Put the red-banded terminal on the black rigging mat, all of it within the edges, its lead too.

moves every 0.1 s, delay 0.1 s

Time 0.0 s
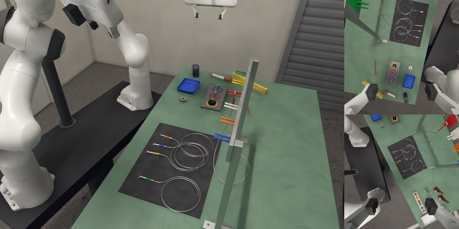C539 R459557399529593522569496428080e384581451 L537580496493592462401499515080e429561544

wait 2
L501502500502501499500
L502506501505504497500
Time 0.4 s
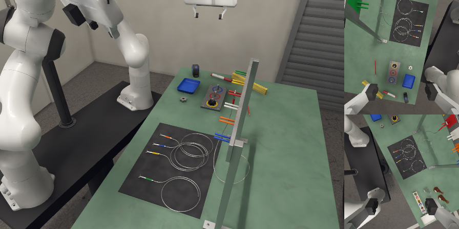C539 R459557399529593522569496428080e384581451 L537580496493592462401499515080e429561544

L503509502508506495500
L505511503510508493500
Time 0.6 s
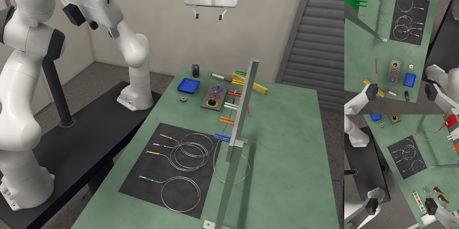C539 R459557399529593522569496428080e384581451 L537581496494594466402500518080e429561544

L506512503513511492500e498501492
L508513504517514491500e498502489
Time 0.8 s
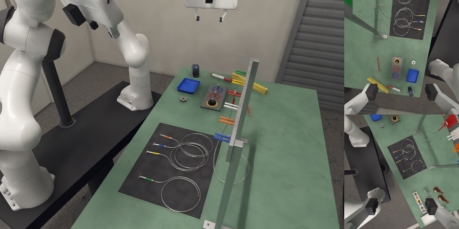C539 R459557399529593522569496428080e384581451 L538583497498596473403504524080e429561544

L510513505520517489500e498502490
L511512506523520489500e497502491
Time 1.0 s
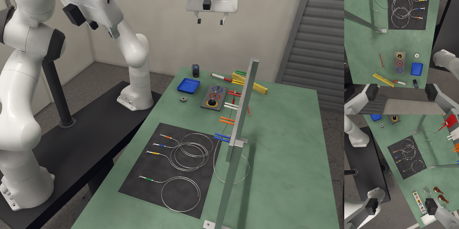C539 R459557398529593522569496428080e384581451 L540586497502599485406507535080e428562541

L512509505526523489500e497503489
L514506502529525489500e497503488
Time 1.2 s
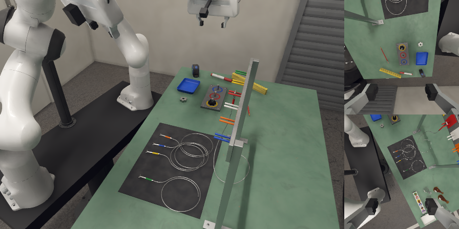C539 R459557399529593522569495428080e384581451 L542589499509600501414508550080e428562539

L515503499532528490500e496504488
L515499495535531492500e496504487
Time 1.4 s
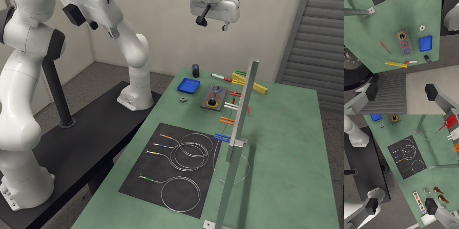C539 R459557399529593522569495428080e384581451 L545591499520596519426502567080e427563537

L515495490539533493500e495505486
L515492483541534494500e495505486
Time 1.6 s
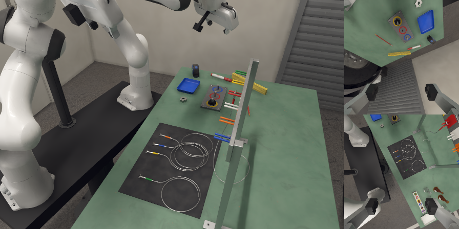C539 R459557399529593522569495428080e384581451 L549590498532587537444486581080e427563534

L513490475543534496500e495506486
L511489466546534498500e495506485
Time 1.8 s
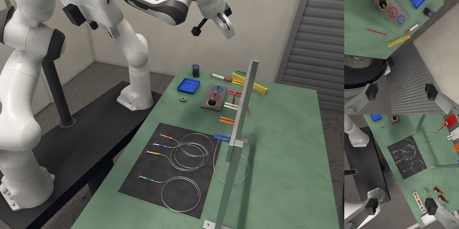C539 R459557399529593522569495428080e384581451 L552589495547571552465462585080e426564531

L507491457548533500500e495507485
L503495450550531501500e495507486
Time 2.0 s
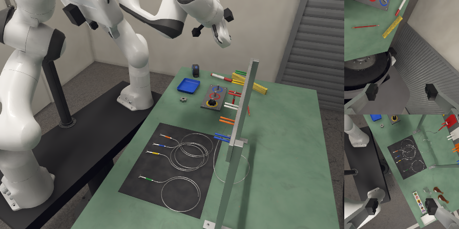C539 R459557399529593522569495428080e384581451 L555586488562551559486434573080e425565528

L499499445551530501500e494507487
L494504440551528501500e494507488
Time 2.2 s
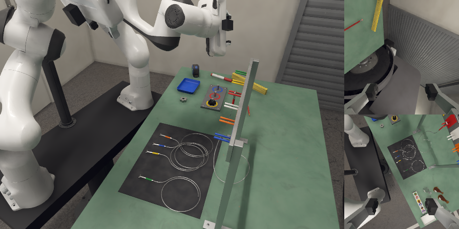C539 R459557399529593522569495428080e384581451 L555585477576530558501410545080e425567525

L489511439550526501500e494507489
L484517438550524500500
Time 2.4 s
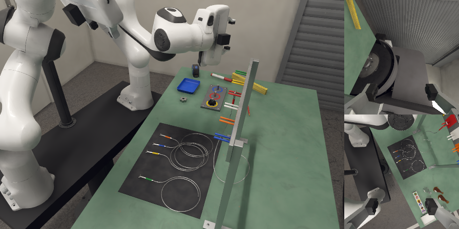C539 R459557399529593522569495428080e384581451 L554586464587509548508400505080e424568523

L481522441548521499500
L478527444546519499500
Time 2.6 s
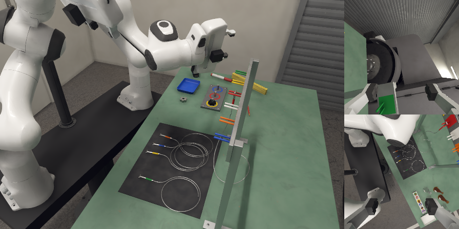C539 R459557399529593522569495428080e384581451 L550589450595494532505406466080e423570520

L477530450543518498500
L475532456540516497500
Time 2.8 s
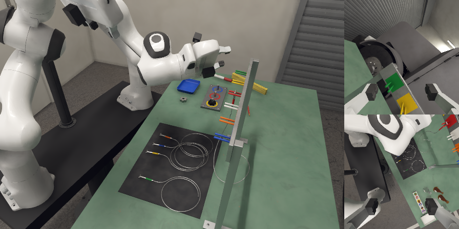C539 R459557398529593522569495428080e384581451 L546595438598484514497424435080e422571518

L476532462536514496500e497504494
L478530468531512496500e499503496
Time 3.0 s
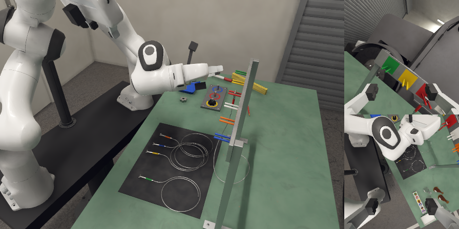C539 R459557399529593522569495428080e384581451 L540602428598480497487448415080e421573516

L480527475526510496500e499502497
L482524480522508497500e499502497
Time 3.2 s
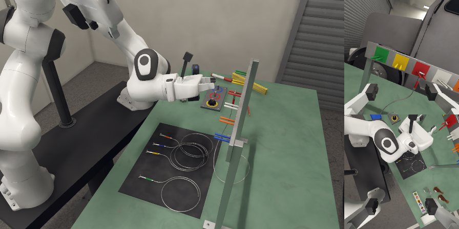C539 R459557399529593522569495428080e384581451 L535609421596479483477471407080e420573515

L486519486517507498500e499502498
L491513491511505498500e500501499
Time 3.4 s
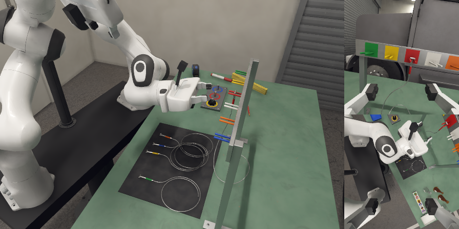C539 R459557399529593522569495428080e384581451 L531614416594480473471489405080e420574515

L495507495506503499500
L498503498502501500500
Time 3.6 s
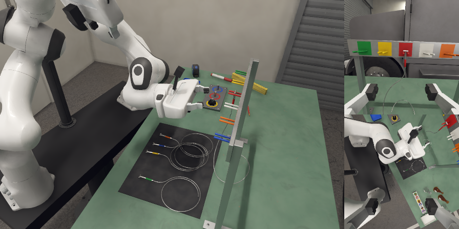C539 R459557399529593522569496428080e384581451 L528617414593480468467498406080e420574514

hold
hold
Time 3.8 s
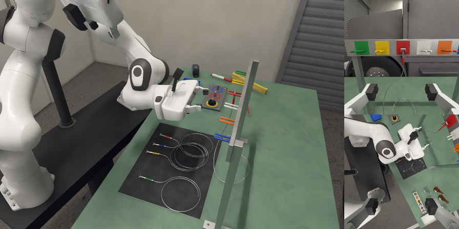C539 R459557399529593522569496428080e384581451 L528618414592481467466500406080e420574514

hold
L505498497500500500460
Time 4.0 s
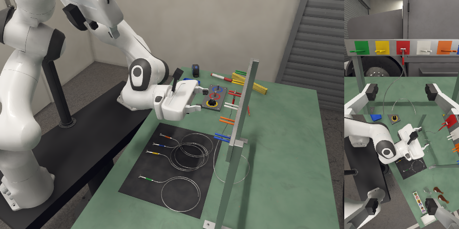C539 R459557399529593522569496428080e384581451 L528618414592481467466500406080e420574514

L511496494500500500460
L520494492500500500460
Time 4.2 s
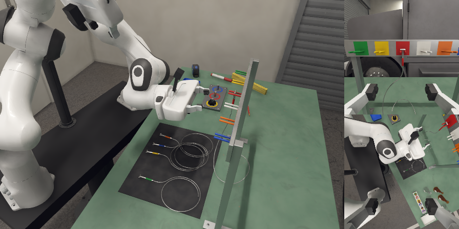C539 R459557399529593522569496428080e384581451 L529617413592481467466500406080e420574514

L525493490
L528494488
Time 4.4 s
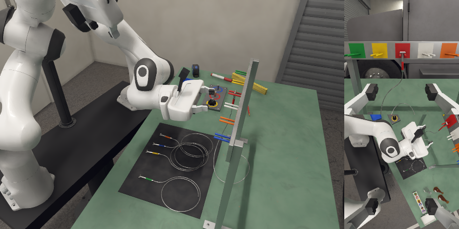C539 R459557399529593522569495428080e384581451 L534616411592481467466500406080e423574511

L528495489500501500466
L525497491
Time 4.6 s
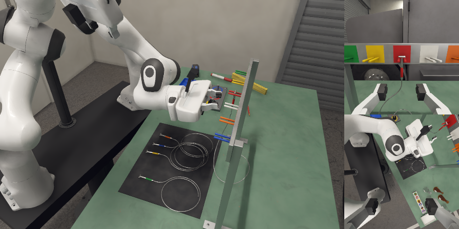C539 R459557399529593522569495428080e384581451 L540615408592481467467500406038e426575507

L521498493
L515499494
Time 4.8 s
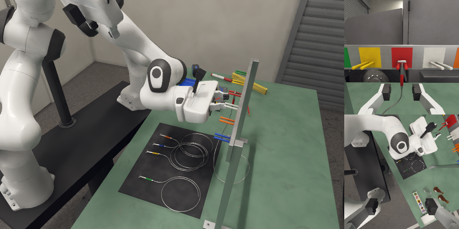C539 R459557399529593522569495428080e384581451 L546614406592481467466500406036e430576503

L510500496
L505500498
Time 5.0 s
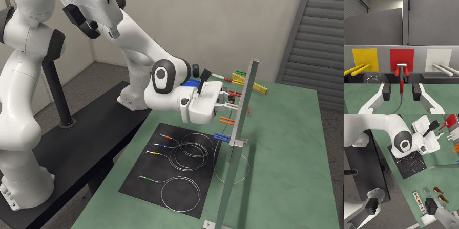C539 R459557399529593522569495428080e384581451 L549614405592480467466500406036e432577501

L503500500
hold
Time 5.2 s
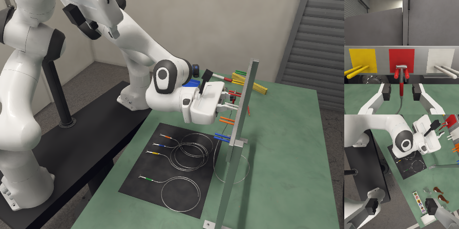C539 R459557399529593522569495428080e384581451 L550614405592481467466500406036e433577500

L500500499
hold
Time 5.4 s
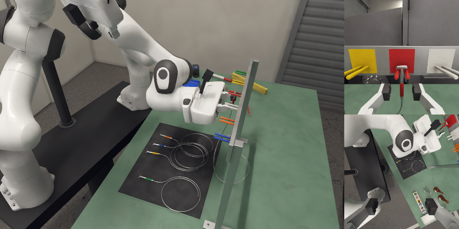C539 R459557399529593522569496428080e384581451 L550614405592481466466500406036e433577500

hold
L500500500500500500464
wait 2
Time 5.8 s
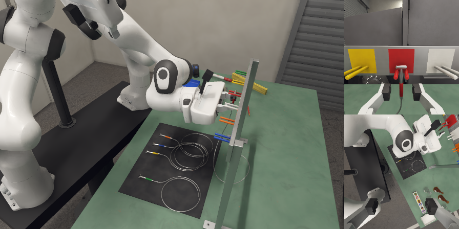C539 R459557399529593522569496428080e384581451 L550614405592481466466500406036e433577500

hold
hold
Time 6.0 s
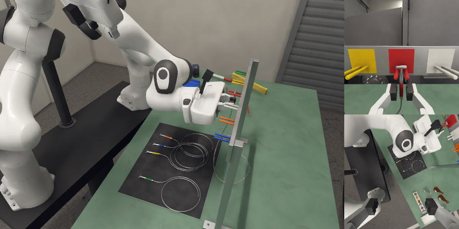C539 R459557399529593522569496428080e384581451 L550614405592481466466500406006e433577500

hold
hold
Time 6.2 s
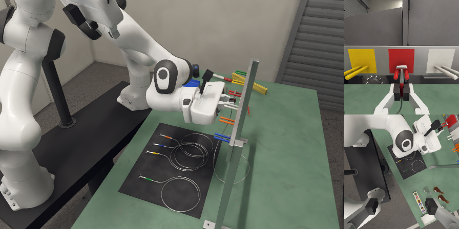C539 R459557399529593522569496428080e384581451 L550614405592481466466500406005e433577500

hold
hold
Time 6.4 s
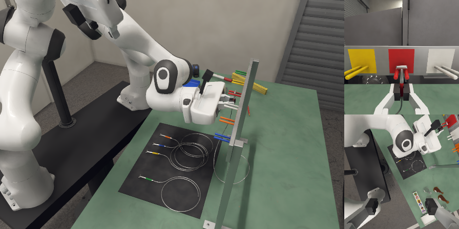C539 R459557399529593522569496428080e384581451 L550614405592481466466500406005e433577500

hold
hold
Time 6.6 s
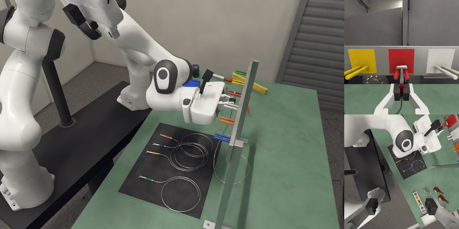C539 R459557399529593522569496428080e384581451 L550614405592481466466500406005e433577500

L495497502
L490494504
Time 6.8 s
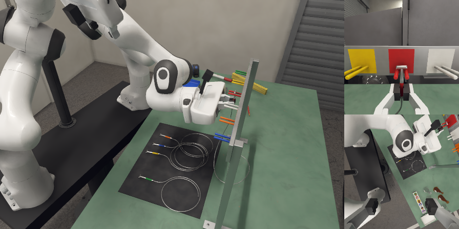C539 R459557399529593522569496428080e384581451 L550614405592481466466500406005e433577500

L484494506
L480493507500499501500
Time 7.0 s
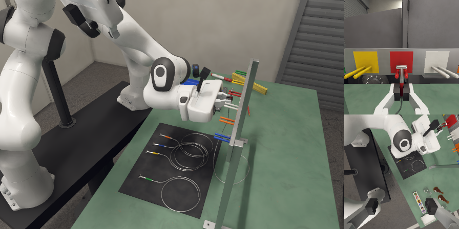C539 R459557399529593522569496428080e384581451 L547612406592481466466500406005e432576502

L478485508501499505500
L479478508503499510500
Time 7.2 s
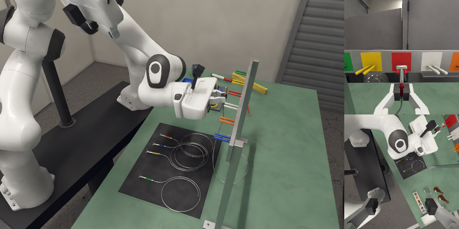C539 R459557398529593522569496428080e384581451 L542610407592482466466500406005e429574506

L483478508504499514500
L485481505505500516500
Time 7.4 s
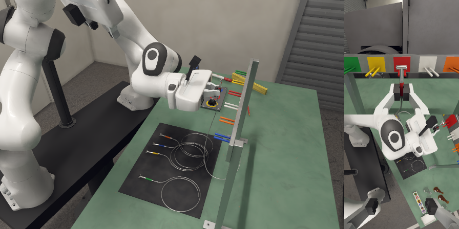C539 R459557399529593522569496428080e384581451 L537605409594492466466500406005e429570513

L487489502506500516500
L488496500506501516500
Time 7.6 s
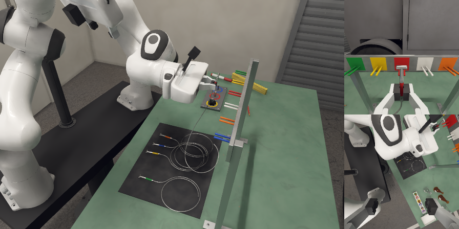C539 R459557399529593522569496428080e384581451 L534602410594505466466500406005e431566521

L487500496506503516500
L487501495507505516500
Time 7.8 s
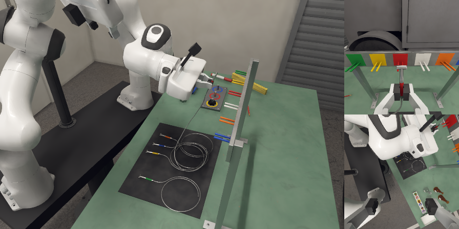C539 R459557399529593522569496428080e384581451 L531601410592519465465501406005e434563525

L487502493508507514500
L487503491507508513500
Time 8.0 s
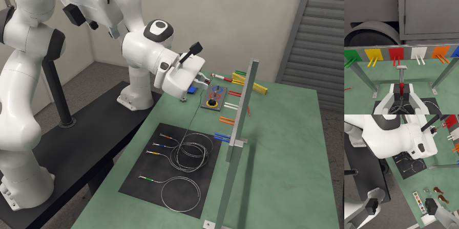C539 R459557399529593522569496428080e384581451 L528602409587532463460502408005e438561529

L487504490507509513500
L488504490508510513500
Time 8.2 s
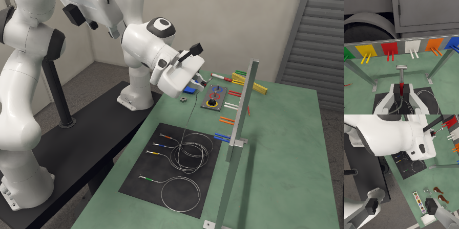C539 R459557399529593522569496428080e384581451 L525603407581542459454503411005e443559532

L488504489508510512500
L488504488507511512500
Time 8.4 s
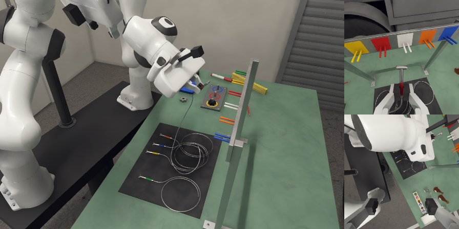C539 R459557399529593522569496428080e384581451 L522603405573553456446504416005e447558534

L488505487507511511500
L489506487507511511500
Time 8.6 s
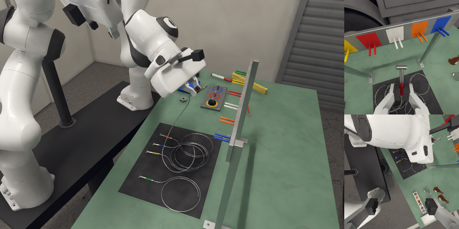C539 R459557399529593522569496428080e384581451 L520604402564561453439504421005e451557534

L489506487507511511500
L490506488507511510500
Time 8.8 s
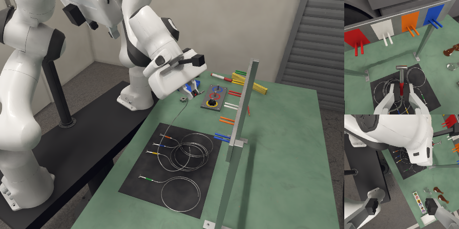C539 R459557398529593522569496428080e384581451 L517606399554569452432503427005e455557534

L492505490505509508500
L495504492504506506500
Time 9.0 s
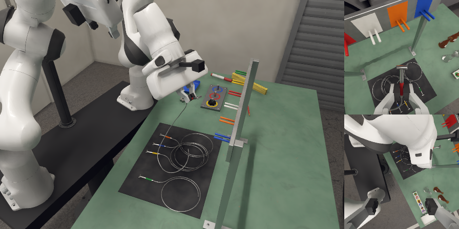C539 R459557399529593522569495428080e384581451 L515607396545575452426501433005e458558532

L496502495502504504500
L498501498501502502500
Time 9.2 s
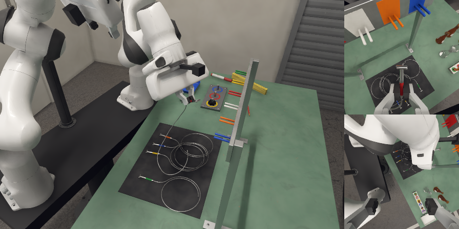C539 R459557399529593522569495428080e384581451 L514608395540578452423500436005e461558531

L499500500
hold
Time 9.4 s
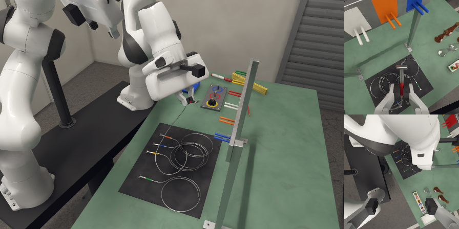C539 R459557399529593522569496428080e384581451 L514608395539579452423499437005e461558531

hold
L500500500
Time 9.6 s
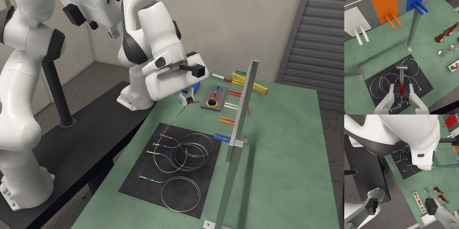C539 R459557399529593522569496428080e384581451 L513608395539579452423499437005e461558531

hold
hold
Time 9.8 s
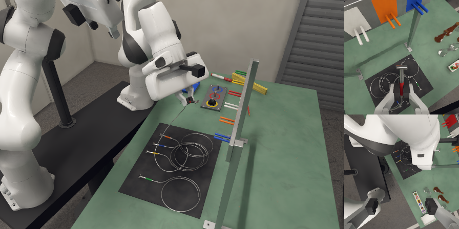C539 R459557399529593522569496428080e384581451 L513608395539579452423499437005e461558531

hold
hold
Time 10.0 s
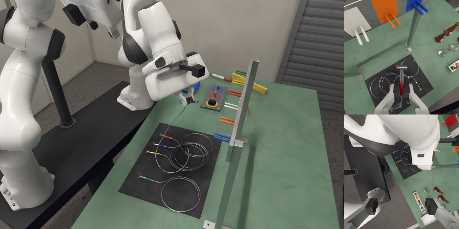C539 R459557399529593522569496428080e384581451 L513608395539579452423499437005e461558531

hold
hold
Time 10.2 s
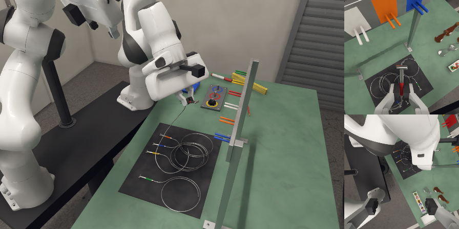C539 R459557399529593522569496428080e384581451 L513608395539579452423499437005e461558531

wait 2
L500501500501501500500
L500506499501502501500
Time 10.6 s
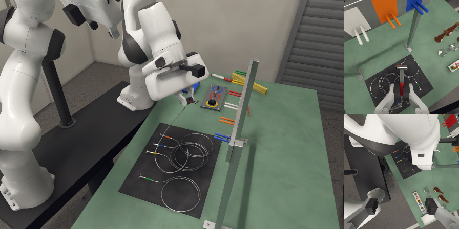C539 R459557399529593522569496428080e384581451 L513608395539579452423499437005e461558531

L500513498501504501500
L500524496502508501500
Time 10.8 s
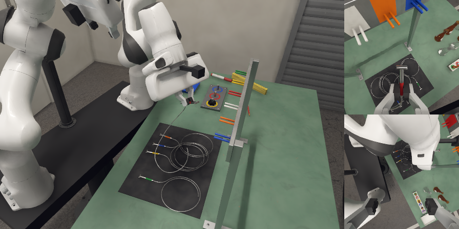C539 R459557399529593522569496428080e384581451 L513609394538579452422500438005e462558531

L500535494503511502500
L500545493503512502500
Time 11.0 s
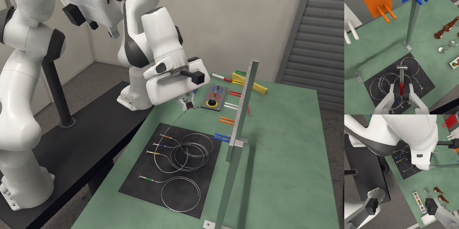C539 R459557399529593522569495428080e384581451 L513614394535580451418500442005e464558530

L500549492503513502500
L500550491504513502500
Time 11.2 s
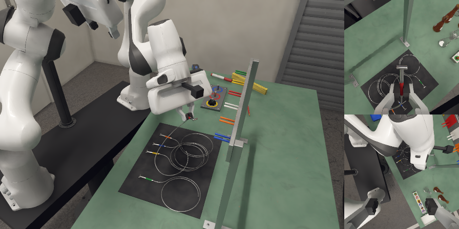C539 R459557399529593522569496428080e384581451 L514624392529582451413500450005e470560527

L501551491504511502500
L501550491503510502500
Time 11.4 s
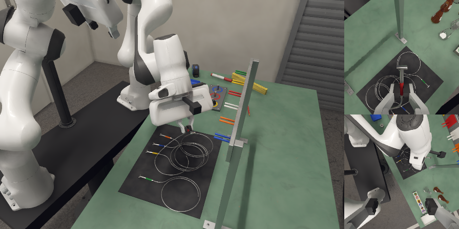C539 R459557399529593522569495428080e384581451 L513635390523584451409501460005e477562523

L500548490502510501500
L501547489502509501500
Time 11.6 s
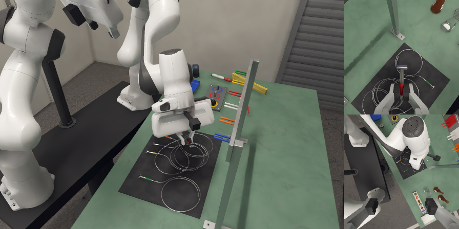C539 R459557399529593522569495428080e384581451 L514646388517586451406501467005e484566519

L502546489502507501500
L502545490503506501500
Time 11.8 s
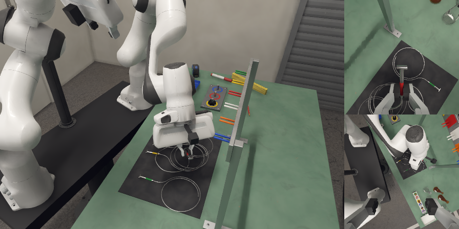C539 R459557399529593522569495428080e384581451 L514657385513587452403501474005e490571514

L502544490503506501500
L502542491502504501500
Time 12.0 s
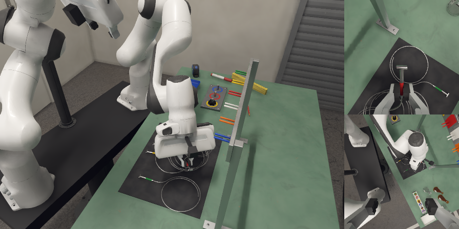C539 R459557399529593522569495428080e384581451 L514667383510588454402501479005e495577510

L502540492502502501500
L501534493503501500500
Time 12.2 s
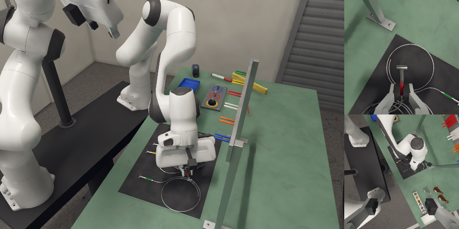C539 R459557399529593522569495428080e384581451 L515677381508589455402500483005e499582505

L502528495503500500500
L501518497502499500500
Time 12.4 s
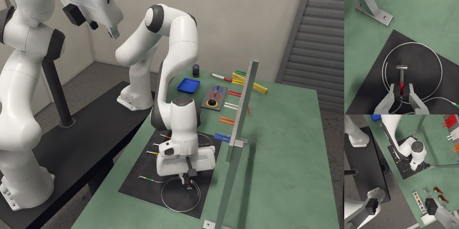C539 R459557399529593522569495428080e384581451 L515685379507590457401500484005e501587501

L501511498502499500500
L500506499
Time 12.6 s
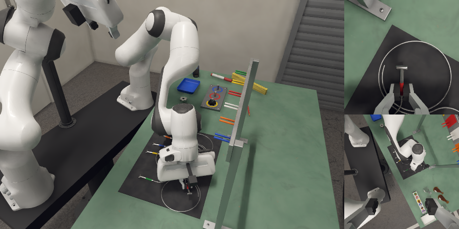C539 R460557399529593522569496428080e384581451 L515690379507591459401500483005e501590499

L500504499
hold
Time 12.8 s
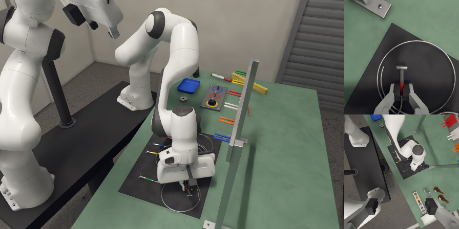C539 R459557399529593522569496428080e384581451 L515691378507592460401501483005e501591498

hold
L500501500500500500517
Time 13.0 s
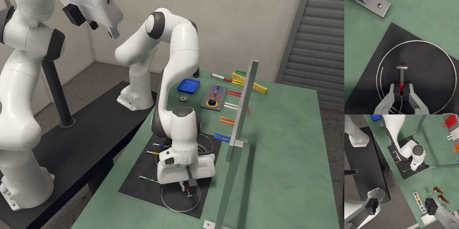C539 R459557399529593522569496428080e384581451 L515691378507592460401501483005e501591498

hold
hold
hold
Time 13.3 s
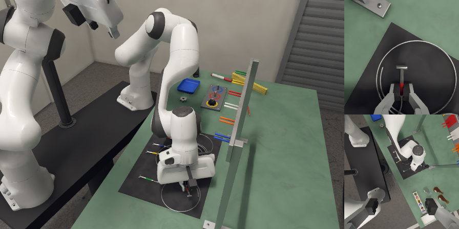C539 R459557399529593522569496428080e384581451 L515691378507592461401501483007e501591498

hold
L500500499500500500497
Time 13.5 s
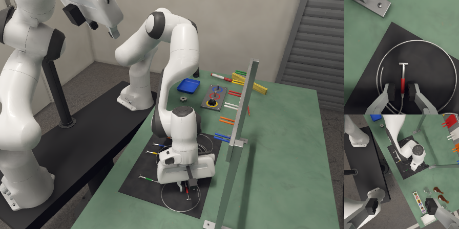C539 R459557399529593522569496428080e384581451 L515691378507592461401501483022e502591498

hold
L500500500
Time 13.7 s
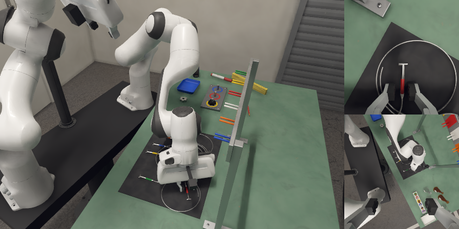C539 R459557399529593522569496428080e384581451 L515691378507592461401501483022e502591498

hold
hold
L500493501
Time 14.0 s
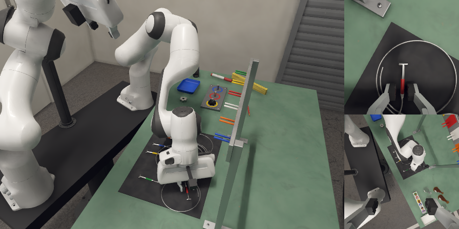C539 R459557399529593522569496428080e384581451 L515692378507592461401501483019e502591498

L500484503
L499471506
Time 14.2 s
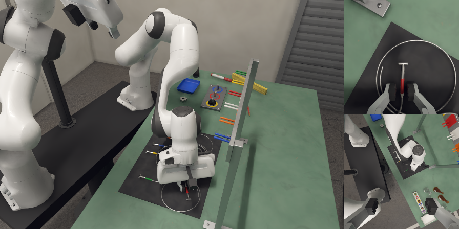C539 R459557398529593522569496428080e384581451 L515691378507592461401501483019e501591498

L499461510
L498454515499499500500
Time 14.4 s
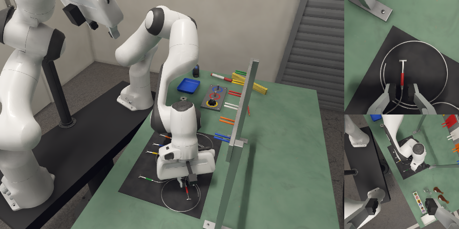C539 R459557398529593522569496428080e384581451 L515685380507591460401501483019e501587501

L497452519499497500500
L495452523498496499500
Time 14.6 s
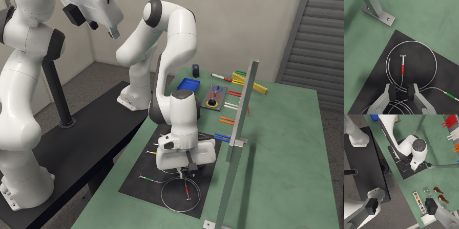C539 R459557399529593522569496428080e384581451 L514675383508591459402501482019e498581507

L495453527497496499500
L495456531496494500500
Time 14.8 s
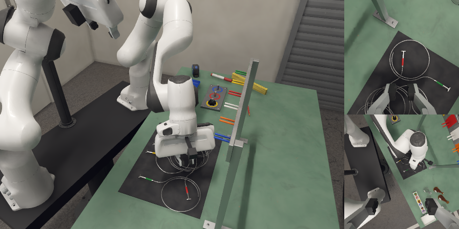C539 R459557398529593522569496428080e384581451 L513664388510590458402501479019e494573514

L495460532496493500500
L494467530496493499500
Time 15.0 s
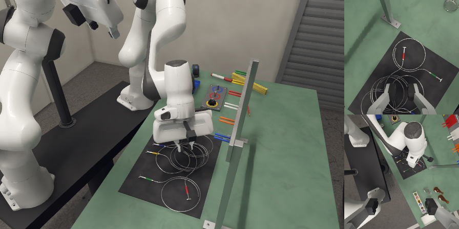C539 R460557399529593522569496428080e384581451 L513654395512589455403500475019e486566522

L495474527497494499500
L496480524498494499500e439490510
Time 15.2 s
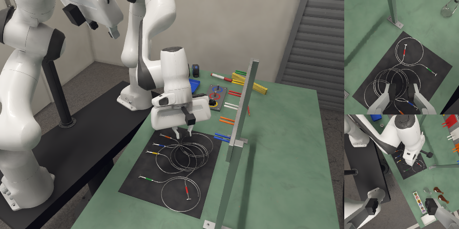C539 R459557399529593522569496428080e384581451 L511646401515587453405500470019e475561528

L496485519498495499500e452495508
L498488513498497499500
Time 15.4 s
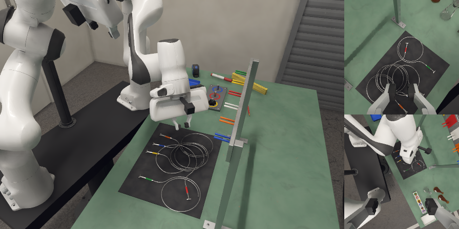C539 R459557399529593522569496428080e384581451 L510642407518586451406500466019e462558530

hold
L500499501
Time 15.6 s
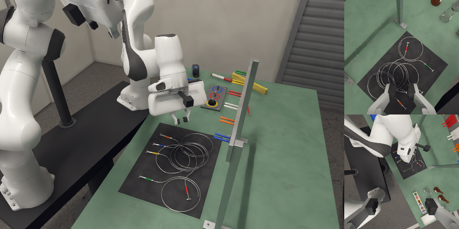C539 R459557399529593522569496428080e384581451 L510639410519584450407500464019e455558532

hold
hold
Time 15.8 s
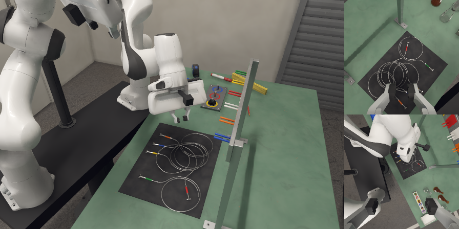C539 R459557399529593522569496428080e384581451 L510639410519585450407500463019e454558532

hold
hold
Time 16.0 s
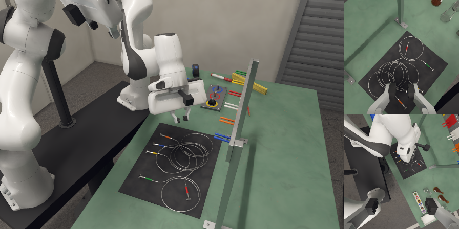C539 R459557399529593522569496428080e384581451 L510639410520585450407500463019e454558532

hold
hold
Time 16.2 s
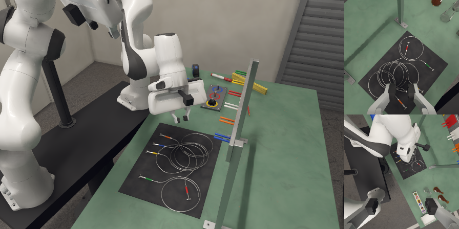C539 R459557399529593522569496428080e384581451 L510639410520585450407500463019e454558532

hold
hold
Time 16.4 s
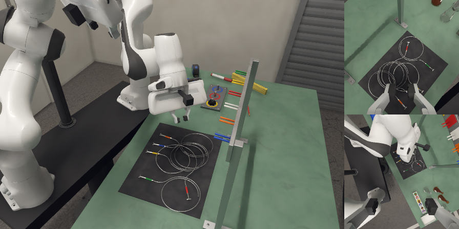C539 R459557399529593522569496428080e384581451 L510639410520585450407500463019e454558532

hold
hold
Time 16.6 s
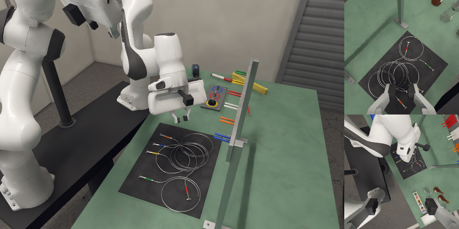C539 R459557399529593522569496428080e384581451 L510639410520585450407500463019e454558532

done
